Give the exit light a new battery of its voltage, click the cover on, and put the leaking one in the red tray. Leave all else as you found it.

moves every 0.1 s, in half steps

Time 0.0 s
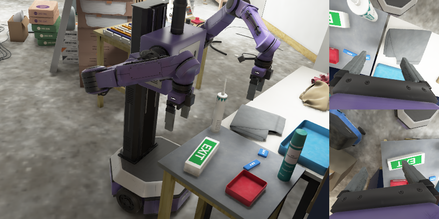C532 R527657485500600500554500584094e453635510 L610657550500600500554500584094e593587631

hold
B500500498
B500500493
B500500485
B500500477
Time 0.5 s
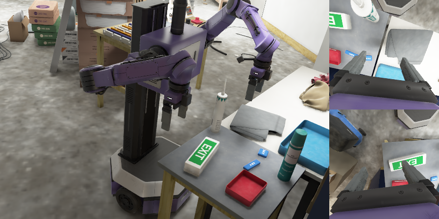C532 R523657485500600500557500582094e451635511 L608657548500600500557500582094e593587630

R498500500 B500500470
R498500500 B500500464
R498500500 B500500457
L498500500 B500500451
B500500445
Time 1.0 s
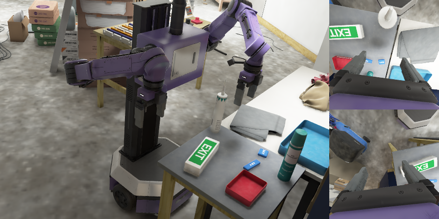C532 R500657486500600500569500573094e434635522 L594657535500600500569500572094e592587619

R498500500 B500500439
B500500434
B500500430
L498498498 B500500426
R498498502 B500500423
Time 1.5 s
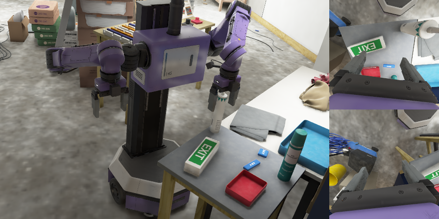C532 R464657495500600500585500552094e410635546 L567657517500600500585500552094e587587600

B500500420
B500500417
B500500415
B500500415
B500500415
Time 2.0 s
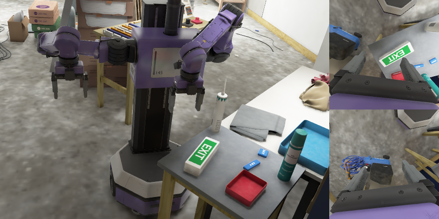C532 R425657518500600500597500524094e390635582 L530657507500600500597500524094e575587579

B500500415
B500500416
B500500418
B500500421
B500500423
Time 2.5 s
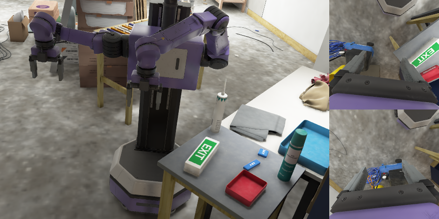C532 R395657550500600500600500493094e382635623 L493657508500600500600500493094e557587564

L502500500 B500500427
B500500431
B500500436
R502500498 L502500500 B500500441
B500500447
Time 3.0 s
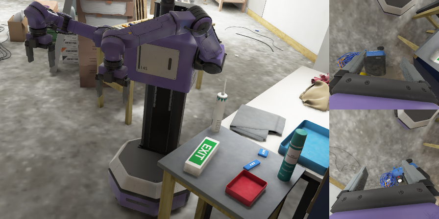C532 R380657582500600500595500469094e385635657 L464657518500600500595500469094e540587555

L502500500 B500500453
B500500459
B500500466
B500500473
R502500498 L502500498 B500500480
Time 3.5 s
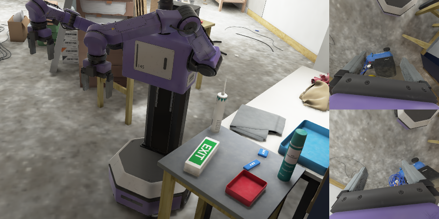C532 R375657600500600500590500457094e390635675 L450657525500600500590500457094e529587553

B500500487
R502500496 L504500498
B508500499
B522500500
B538500500
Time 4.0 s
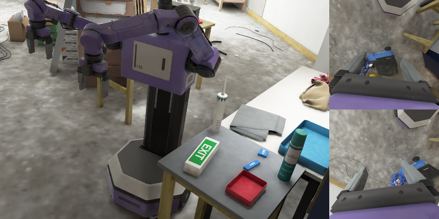C532 R373657597499600499589500455094e389635674 L447656522499600499589500455094e526587549

R495504493 B548500500
B552500500
L500500500 B548500499
B538500499
B522500500
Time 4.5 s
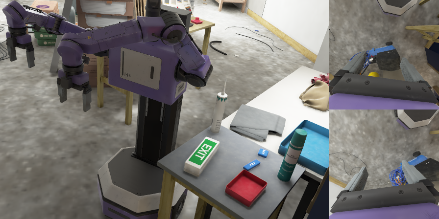C532 R361658575500600500589500455094e378635652 L435657499500600500589500455094e514587527

B507500502
B500500510
B499500521
B499500534
R499502492 B500500545
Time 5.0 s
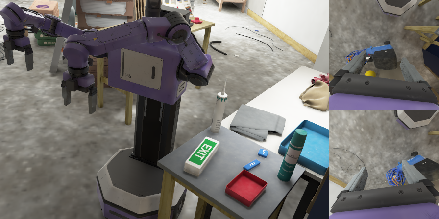C532 R363657565500600500592500462094e375635644 L443657495500600500592500462094e518587526

R502500496 L502500498 B500500554
L504498500 B500500562
B500500568
B500500574
R502500498 B500500577
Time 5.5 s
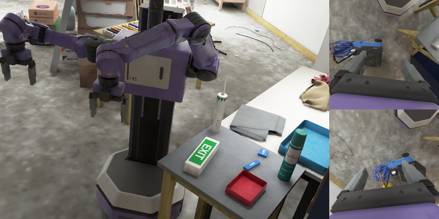C532 R377657531500600500599500486094e368635612 L471657483500600500599500486094e535587532

L502500500 B500500579
R502498500 B500500579
B500500577
B500500573
B500500568
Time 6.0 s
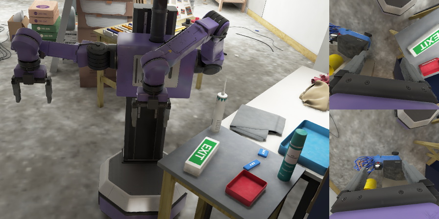C532 R402657499500600500599500514094e371635573 L506657479500600500599500514094e554587544

B500500561
B500500552
R498500502 L498500500 B500500541
B500500530
B500500519
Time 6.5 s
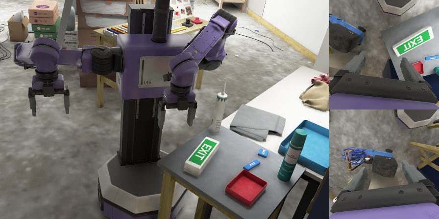C532 R420657484500600500595500530094e378635550 L526657481500600500595500530094e563587554

hold
R498500502 L498500500
hold
hold
hold
R500498500
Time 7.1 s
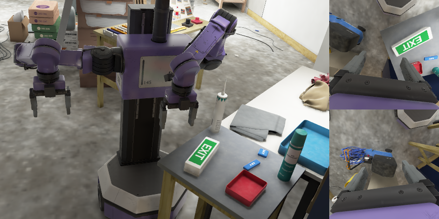C532 R420657484500600500595500531094e378635549 L526657481500600500595500531094e564587555

hold
hold
R500500500
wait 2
R516504498502502500487 L502502502500502500487
R536510496506506499500 L506506501500504500500
R570518492512514499500 L510512503500510500500
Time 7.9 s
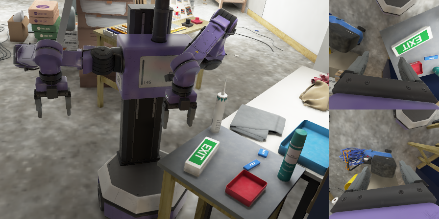C532 R424658483500600502596499529081e379635547 L526657482500600500596500529081e564587555

R599526488518520498500 L517518504500514500500
R619532486522522497500e540526397 L523526505500520500500e512498501
R627532485522524497500e548516398 L527530507500524500500e528502499
R627530487522524497500 L531532508500526500500
R629530487522524497500 L531532510500528500500
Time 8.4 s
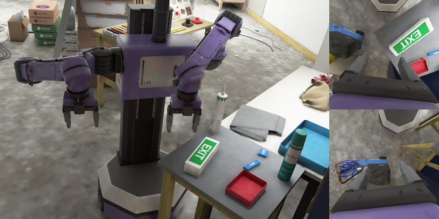C532 R449665481503598518599495511081e388639526 L532663483500600500599500513081e569587555

R629532487522524497500 L531532510500528500500
R631534484522524497500e574514415 L529534509500528500500
R629534485522524495500e579520422 L531534508500528500500e520504500
R631534484524526495500e584524428 L531534508500528500500e534508496
R631532484524526495500e587520435 L531532508500528500500
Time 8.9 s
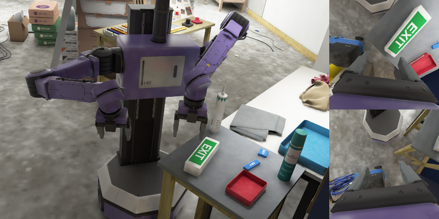C532 R478672478509594534599493492081e405642508 L538671485500600500600500491081e575588555

R631532484522526495500e590524443 L531534510500528500500
R631532484522524495500e597528448 L531534510500528500500
R631532482522524495500 L531532508500528500500
R631534482522526495500 L531534508502528500500
R631534482522526495500e603524470 L531534508502526500500
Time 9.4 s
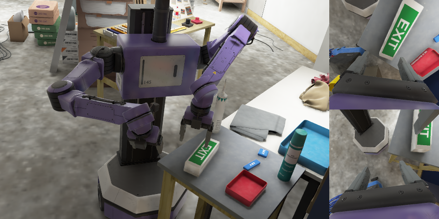C532 R506679475518586547596495472081e427646497 L545678487500600500595500470081e584590554

R631532482522526495500e606526477 L531534508500526500500
R631532482522526495500e615526482 L529532509500526500500
R631532482522526495500e616522492 L525528509500524500500
R625530481520524496500e617516500 L521524508500520500500
R601524484516520496500 L517518506500516500500
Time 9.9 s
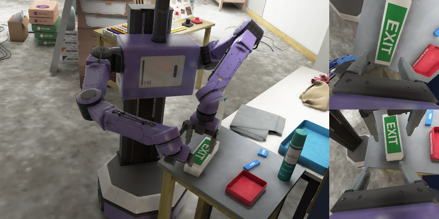C532 R535686472529577557589500455081e452651494 L551685489500600500589500453081e590594554

R571516487510514497500 L510512503
R537510494504510498500 L506504501
R516504496 L502502502500502498500
R504502498500502498500
R500500498
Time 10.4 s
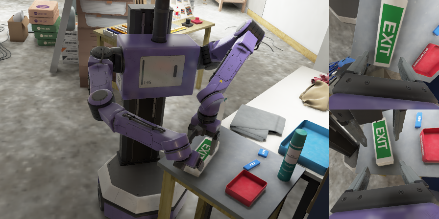C532 R541688471532575558587500451081e461651495 L552686489500600500587500450081e591594554

hold
R500502500 L500502500
R502510504 L500510500
R507524509 L500522498
R512542517 L500540498
R515556522e499534506 L500552498
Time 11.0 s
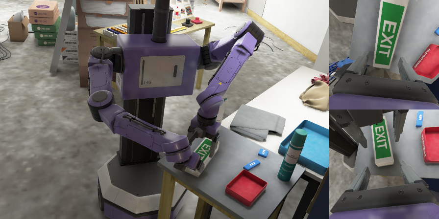C532 R543691472533575558587500451081e461653495 L552689489500600500587500451081e590595552

R515556524e497536508 L500556500
R515550526 L500552500
R515540524 L500544500
R513532521 L500536500
R507520511 L500522500
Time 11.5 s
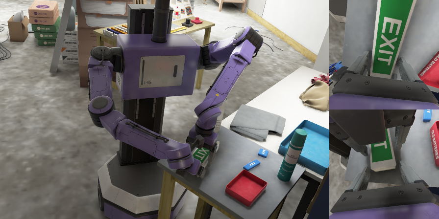C532 R546702477533575558587500451081e461659497 L552700489500600500587500451081e589600548

hold
hold
L498500502500500500460
L500500502500500500460
L500500500500500500460
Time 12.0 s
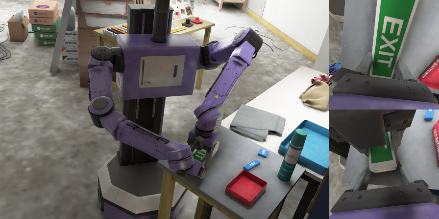C532 R546703478533575558587500451081e461660497 L552702489500600500587500451061e589600548

L500500500500500500490
L500500500500500500490
L500500500500500500490
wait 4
L500494502496500502500
R500500502 L500488502491500505500
L502480504485500510500
L502474504483500510500
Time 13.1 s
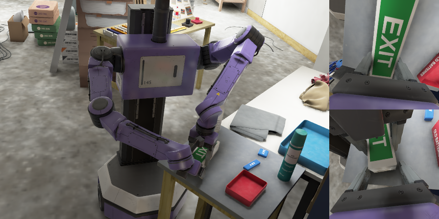C532 R546703478533575558587500451081e461660497 L552699489497600495587500450061e591599550

L502476504483500510500
L502480504487500508500e527488525
hold
L500494502
hold
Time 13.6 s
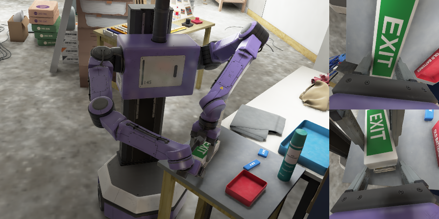C532 R546703478533575558587500451081e461660497 L553696490493599487587500451061e596596555

R500500500500500500460
R500498500500500500460
R500498500500500500460
R500498500500500500490
R500498500500500500490
R500498500500500500490
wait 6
R498498500
hold
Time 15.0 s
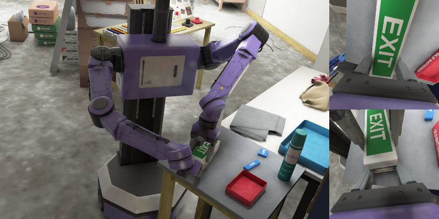C532 R546703478533575558587500451061e461660497 L553696490493599487587500450061e596596555

hold
hold
L502486502
L502470504
L505454505
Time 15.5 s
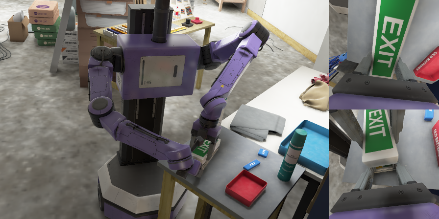C532 R546703478533575558587500451061e461660497 L553693490493599487587500451061e596595556

L511448505
L532462496504500498500
L556482483509500495500
L585510472515498492500
L598530464517498492500
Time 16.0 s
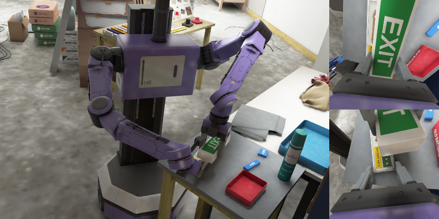C532 R546703478533575558587500451061e461660497 L564689487496600493587500451061e599595558

L589542467515500492500
L567548474511500493500e513544470
L539552485
L519556494
L508552497
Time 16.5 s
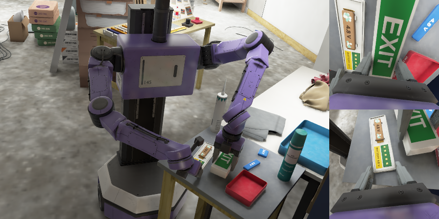C532 R546703478533575558587500451061e461660497 L575700483499600500587501451061e602604552

L502544500498500500521
L500528500
hold
hold
hold
hold
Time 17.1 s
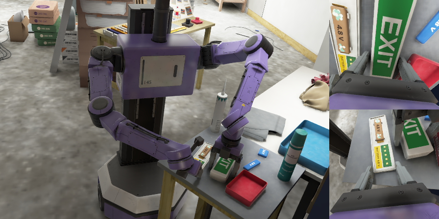C532 R546703478533575558587500451061e461660497 L576705483499600499587500451082e602606550

R500498502500500500513 L500486500
L498470502
R503498506502500498500 L493446513
R505500507504500498500 L483434528
R505500511505500495500 L466442554502500498500e501452540
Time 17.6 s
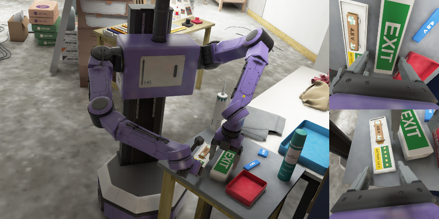C532 R547703479533574559587500451074e461660497 L574696486499600499587500451082e602601554

R505500511 L453464576502500498460
R505500509504500498500 L444482589502500500460
R503500506502500500460 L446490589502500500466
R500500502502500500460 L456494572
R500500500500500500460 L470498552
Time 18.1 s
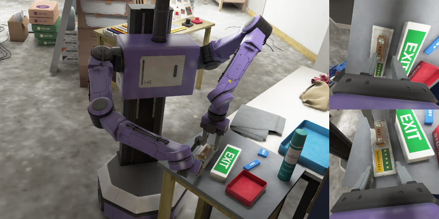C532 R547703480534572560587500451061e461661497 L563692503500600500587500451040e600591562

R500500500500500500490 L483500528
R500500500500500500490
R500500500500500500490
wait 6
R500502500
hold
hold
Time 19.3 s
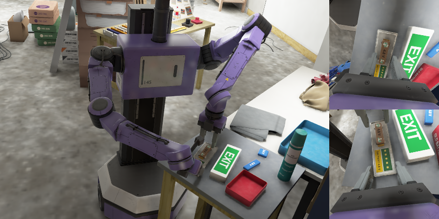C532 R547703480534572560587500451061e461661497 L562692505500600500587500451040e599590563

L500510500500500500492
L498520500e503510492
L498536500e502516484
L498546500
L500544500498502500500
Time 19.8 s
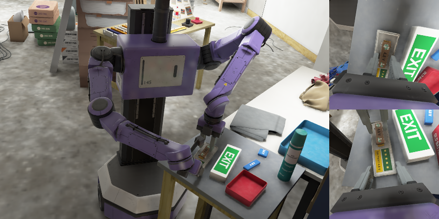C532 R547703480534572560587500451061e461661497 L561698505500600500587500451032e599592561

L500536500
L500520502
L500510502500500500500
hold
L500500500500500500468
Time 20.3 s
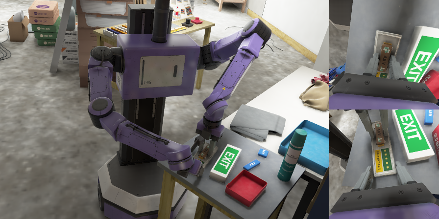C532 R547703480534572560587500451061e461661497 L561702506500600500587500450032e599594559

hold
hold
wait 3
L500492500498500502500
L500482500496500502500
L500474500493500505500
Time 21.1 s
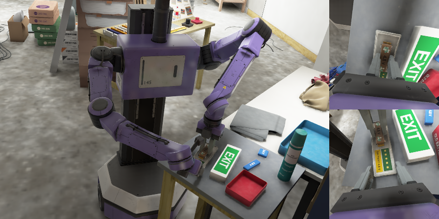C532 R547703480534572560587500451061e461661497 L561700506499600498587500450023e599593560

L500476500493500505500
L500482500
hold
hold
hold
L502484500
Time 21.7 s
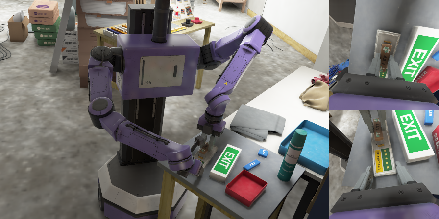C532 R547703480534572560587500451061e461661497 L561697506497600496587500450023e601592563

L505468495
L521458473500504500500
L538462445502506500500e520516498
L557474419502510498500e521534477
L567488403502512498500
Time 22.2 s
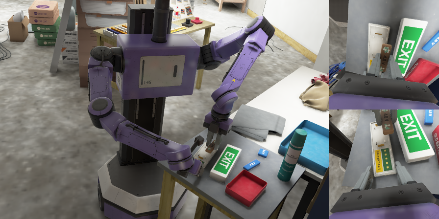C532 R547703480534572560587500451061e461661497 L567690498497600496585500447023e604593563

L570496397502514498500
L572500395502514498500
L572502395502514498500
L572502395502514496500
L572508395502514496500e479576440
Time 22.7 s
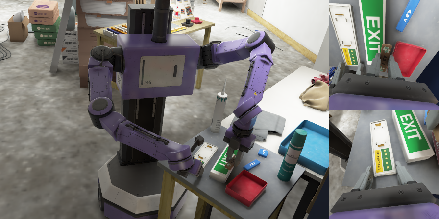C532 R547703480534572560587500451061e461661497 L583690476498600499579501439023e603605552

L569518399502514496500
L550546426
L531570456
L512572480
L503558492498500500513
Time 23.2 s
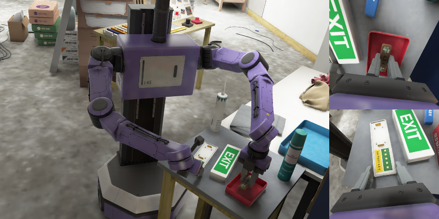C532 R547703480534572560587500451061e461661497 L593700461500600501575500434023e599622542

L500534498498500500500
hold
hold
hold
hold
L500486498
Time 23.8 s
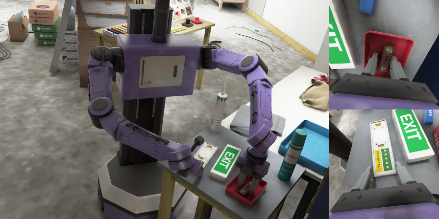C532 R547703480534572560587500451061e461661497 L593704461500600500575500434036e599623541

L500470500
L503444508
L509426521500502500500
L522436550500508500500e546444549
L534458579500514500504
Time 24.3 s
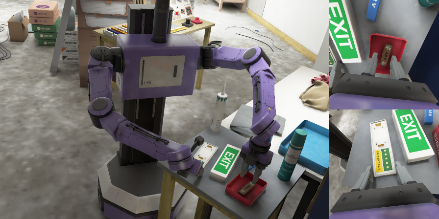C532 R547703480534572560587500451061e461661497 L595693464500600499574500433036e602616545

L542484600502516500500
L545496605502516500500
L543502606502516500500
L540504600502516500500
L532504579502512502500e551492570
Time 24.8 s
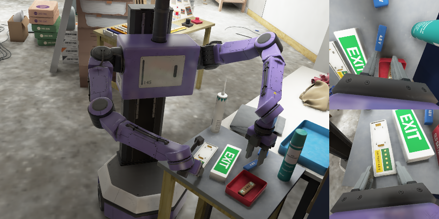C532 R547703480534572560587500451061e461661497 L604691486501600499566499425040e617606564

L523504556502508502500e536500550
L512502531e519504526
hold
L500500504502502500500
hold
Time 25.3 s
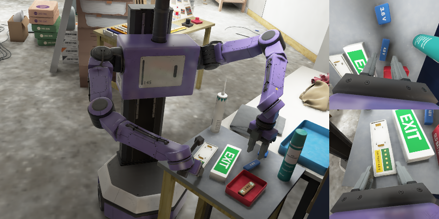C532 R547703480534572560587500451061e461661497 L606691494500600500563500422040e621607571

hold
L500516500
L500534500
L502554500
L502564500500498498500
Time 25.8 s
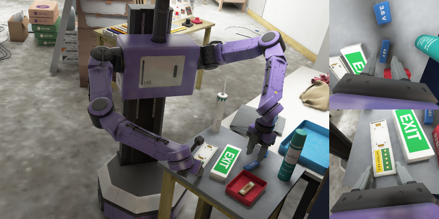C532 R547703480534572560587500451061e461661497 L607696494500600500562500422040e621608569

L500562500
L500550500
L500530500498500500500
hold
hold
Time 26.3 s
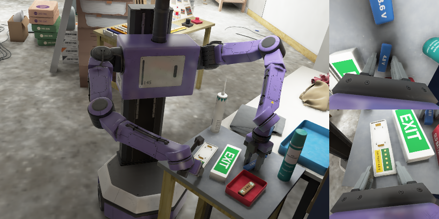C532 R547703480534572560587500451061e461661497 L607706494500600500563500422040e621611566

L500500500500500500460
hold
hold
hold
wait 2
L500484500
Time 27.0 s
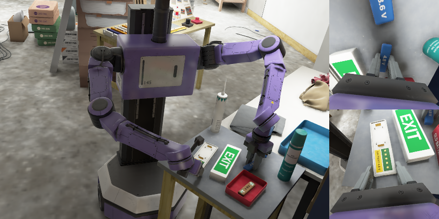C532 R547703480534572560587500451061e461661497 L607706494500600500563500422023e621611567

L496464500e503490512
L482436504500496502500
L463422510502492504500
L429436516503484508500
L396466526505476511500
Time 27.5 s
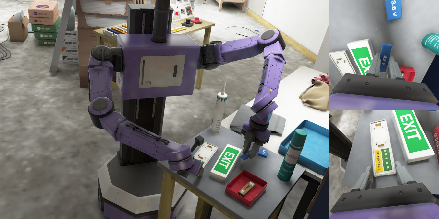C532 R547703480534572560587500451061e461661497 L599693496498600500568502426023e620606570

L377490531508472515500e475474489
L369500534508470515500e472480483
L367504534508470515500
L371506534508470515500
L386510528506474513500
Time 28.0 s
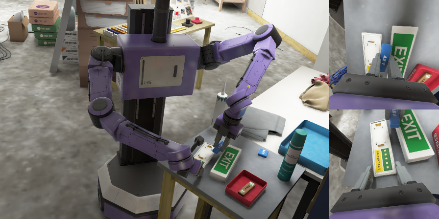C532 R547703480534572560587500451061e461661497 L570693502487599504582513444023e613600566

L410518523503480512500
L441528515503488508500
L469534508
L488526501500498502500
L496514500
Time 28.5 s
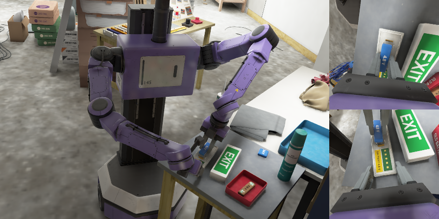C532 R547703480534572560587500451061e461661497 L560699505482598504585518450023e609600562

hold
hold
hold
L500504500
L502510500
L505510505502500500500
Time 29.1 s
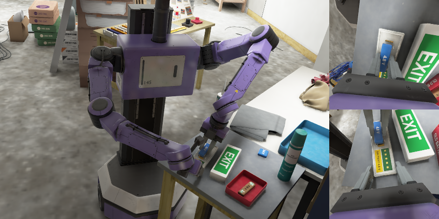C532 R547703480534572560587500451061e461661497 L560700505482598504585518450023e609600561

L507506507504500498500e504506498
L509502505508500497500
L510502499507500495500
L507502495505502491500
L505504495496504486500
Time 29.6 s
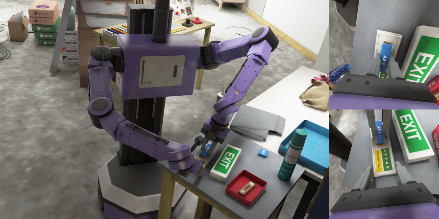C532 R547703480535572560587500450061e461661497 L562701505485599508585517451023e608601560

L504506498487504477500
L502508498483502472500
L500510500487500477500
L498514500
L498518500
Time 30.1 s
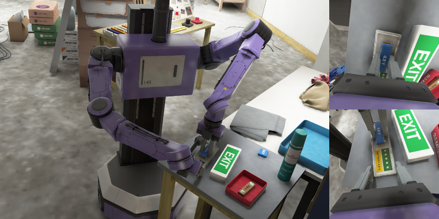C532 R547703480535572560586500450061e461661497 L562702505500600500586500449023e600595559

L498526502500498500500
L498530500
L498532500
hold
hold
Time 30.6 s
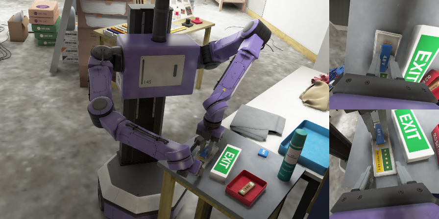C532 R547703480535572560586500450061e461661497 L562703505500600500586499449023e599595558

L498520500
L498508500
L498500500
L498494500
hold
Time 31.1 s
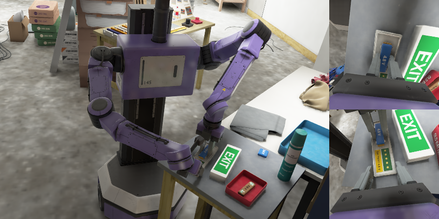C532 R547703480535572560587500450061e460661497 L561703505500600500587500450023e599594558

L500492500
hold
hold
L500496500
hold
L500500500e506504499
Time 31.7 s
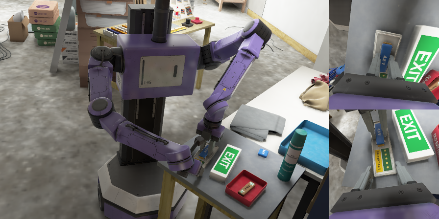C532 R547703480535571561587500450061e461661497 L561702505500600500587500450023e599594559

L500502500500500500510
L500502500500500500508
hold
hold
L500500500
L500492500
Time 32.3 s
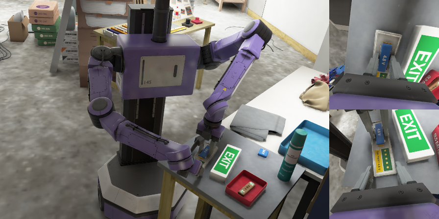C532 R547703480535572560587500450061e461661497 L561702505500600500587500450031e600595558

L500480500
L500466500
L504458498
L526454483
L552454464
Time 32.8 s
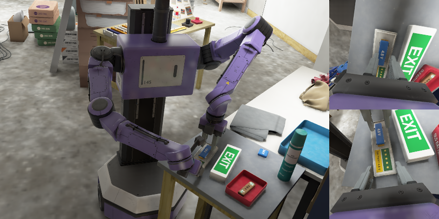C532 R547703480535572560587500451061e461661497 L564694503500600500587500450031e601592562

L578468446e535520508
L589484439500498500540e534530498
L578496446500498498540e527530493
L558498461500498498530e515522492
L532500478e507512495
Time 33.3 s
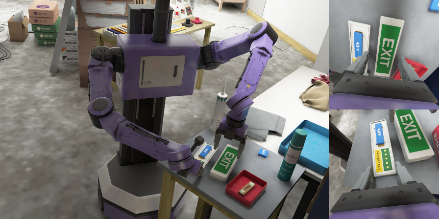C532 R547703480534572560587500451061e461661497 L580691493500600500587500451081e607597562

Le502504498
hold
hold
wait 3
L498516500500498500500
L498534500500496500500
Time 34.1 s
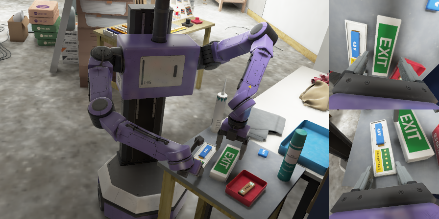C532 R547703480535572560587500451061e461661497 L581691492500600500587500451081e607598562

L498552500
L498558500500496502500
L500556502
L500546502
L500530500
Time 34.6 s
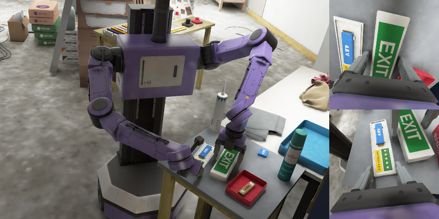C532 R547703480534572560587500451061e461661497 L580703492500600500588500453081e607602558

hold
hold
L500500500500500500460
L500500500500500500460
L500500500500500500460
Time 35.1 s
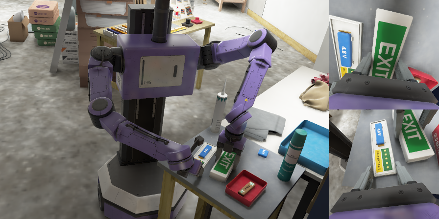C532 R547703480534572560587500451061e461661497 L580705492500600500588500453061e606603557

L500500500500500500490
L500500500500500500490
L500498500500500500490
hold
hold
L500500500
hold
hold
R500502500500500500520
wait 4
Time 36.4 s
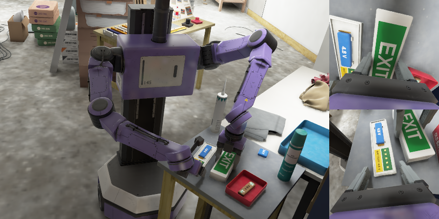C532 R547703480534572560587500451081e461661497 L580705492500600500588500453061e606603557

hold
R498492496
R493478489498500500500
R485456474496500502500e501478494 L500490500
R475432457496500502500e503462492 L500474500
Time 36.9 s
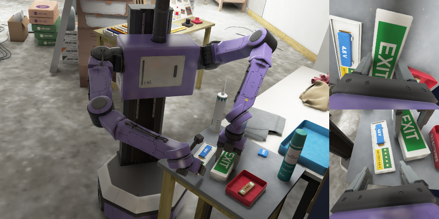C532 R546699477534573559587500451081e461659496 L580704492500600500588500453061e606602557

R472426451496500502500e509456491 L492448503
R475434457496500502500e503458496 L479420507
R483456472496500502500 L449420514500502504500
L412444523503504510500e485476512
L395480529504506514500
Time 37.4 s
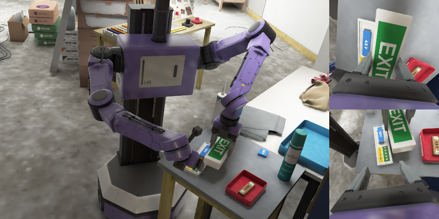C532 R541688470533575558587500451081e462651495 L570690495496600500588503452061e605596561

L402508526504506514500
L430526520503504510500
L459534513
L483532506
hold
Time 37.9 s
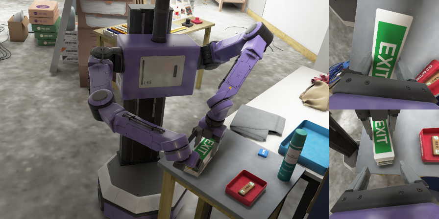C532 R541688470533575558587500451081e462651495 L558696498491600502586509450061e601597558

L500508500
hold
hold
L500510500
L500520500
L500522500
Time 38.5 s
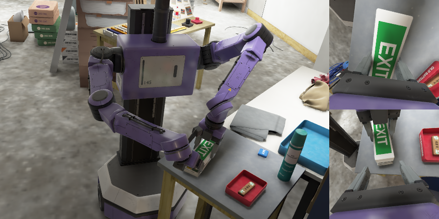C532 R541688470533575558587500451081e462652495 L558698498491600502586509450061e601598557

L500516500
L496508498
L492506499
L492506499497500490500
L496510500494500483500
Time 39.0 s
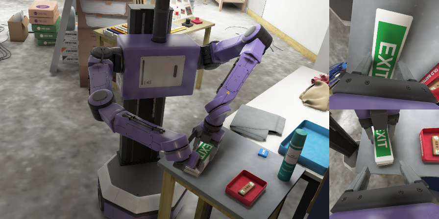C532 R542688470533575558587500451081e462652495 L557700498492600502586507450061e599598555

L498514500494500485500
L500522500497500492500
L502528500e497512488
L502530500e500516486
L502532500e501516488
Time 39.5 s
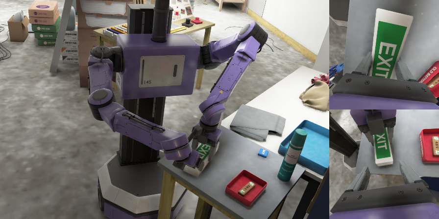C532 R541687471533575557587500451081e462651495 L557702498499600499587500450061e595597553

L502530500e499512490
L502520500e497506494
L502508500
L502500500
L502494500
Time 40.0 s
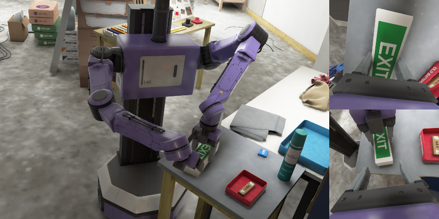C532 R541688470533575558587500451081e462652495 L557702498499600499587500450061e595597554

hold
hold
hold
L500496500
L500500500500500500521
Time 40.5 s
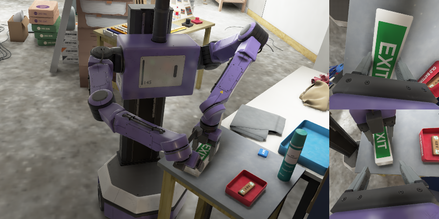C532 R541688470533575558587500451081e462651495 L557701498499600500587501450065e595596554

hold
hold
hold
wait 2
R500486500 L500488502
R500470500 L500474502
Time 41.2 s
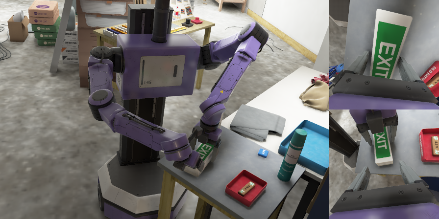C532 R542687470533575558587500451081e462651495 L557700498499600500587501450082e595596554

R500458500 L500448500
R500458502 L500426500e510474531
R500472500 L500410500e511470539
L500410500e508472537
L500428500e506478530
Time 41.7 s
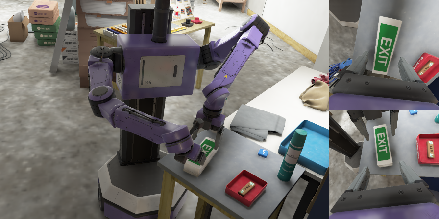C532 R542680470533575558587500451081e462647495 L557684498499600500587500450082e597591561

L498450500e502484520
L500472502e501492510
hold
hold
hold
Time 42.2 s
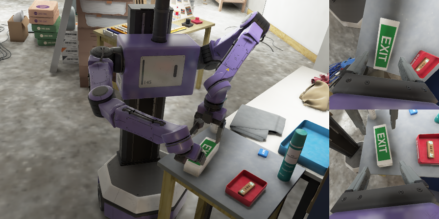C532 R542680470533575558587500451081e462647495 L557679498499600500587501450082e597589563

hold
hold
hold
hold
hold
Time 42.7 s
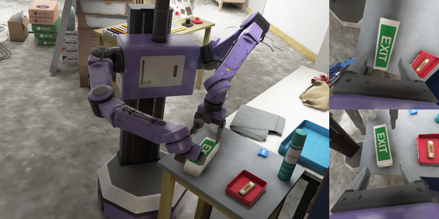C532 R542680470533575558587500451081e462647495 L557679498499600500587501450082e597589563

done
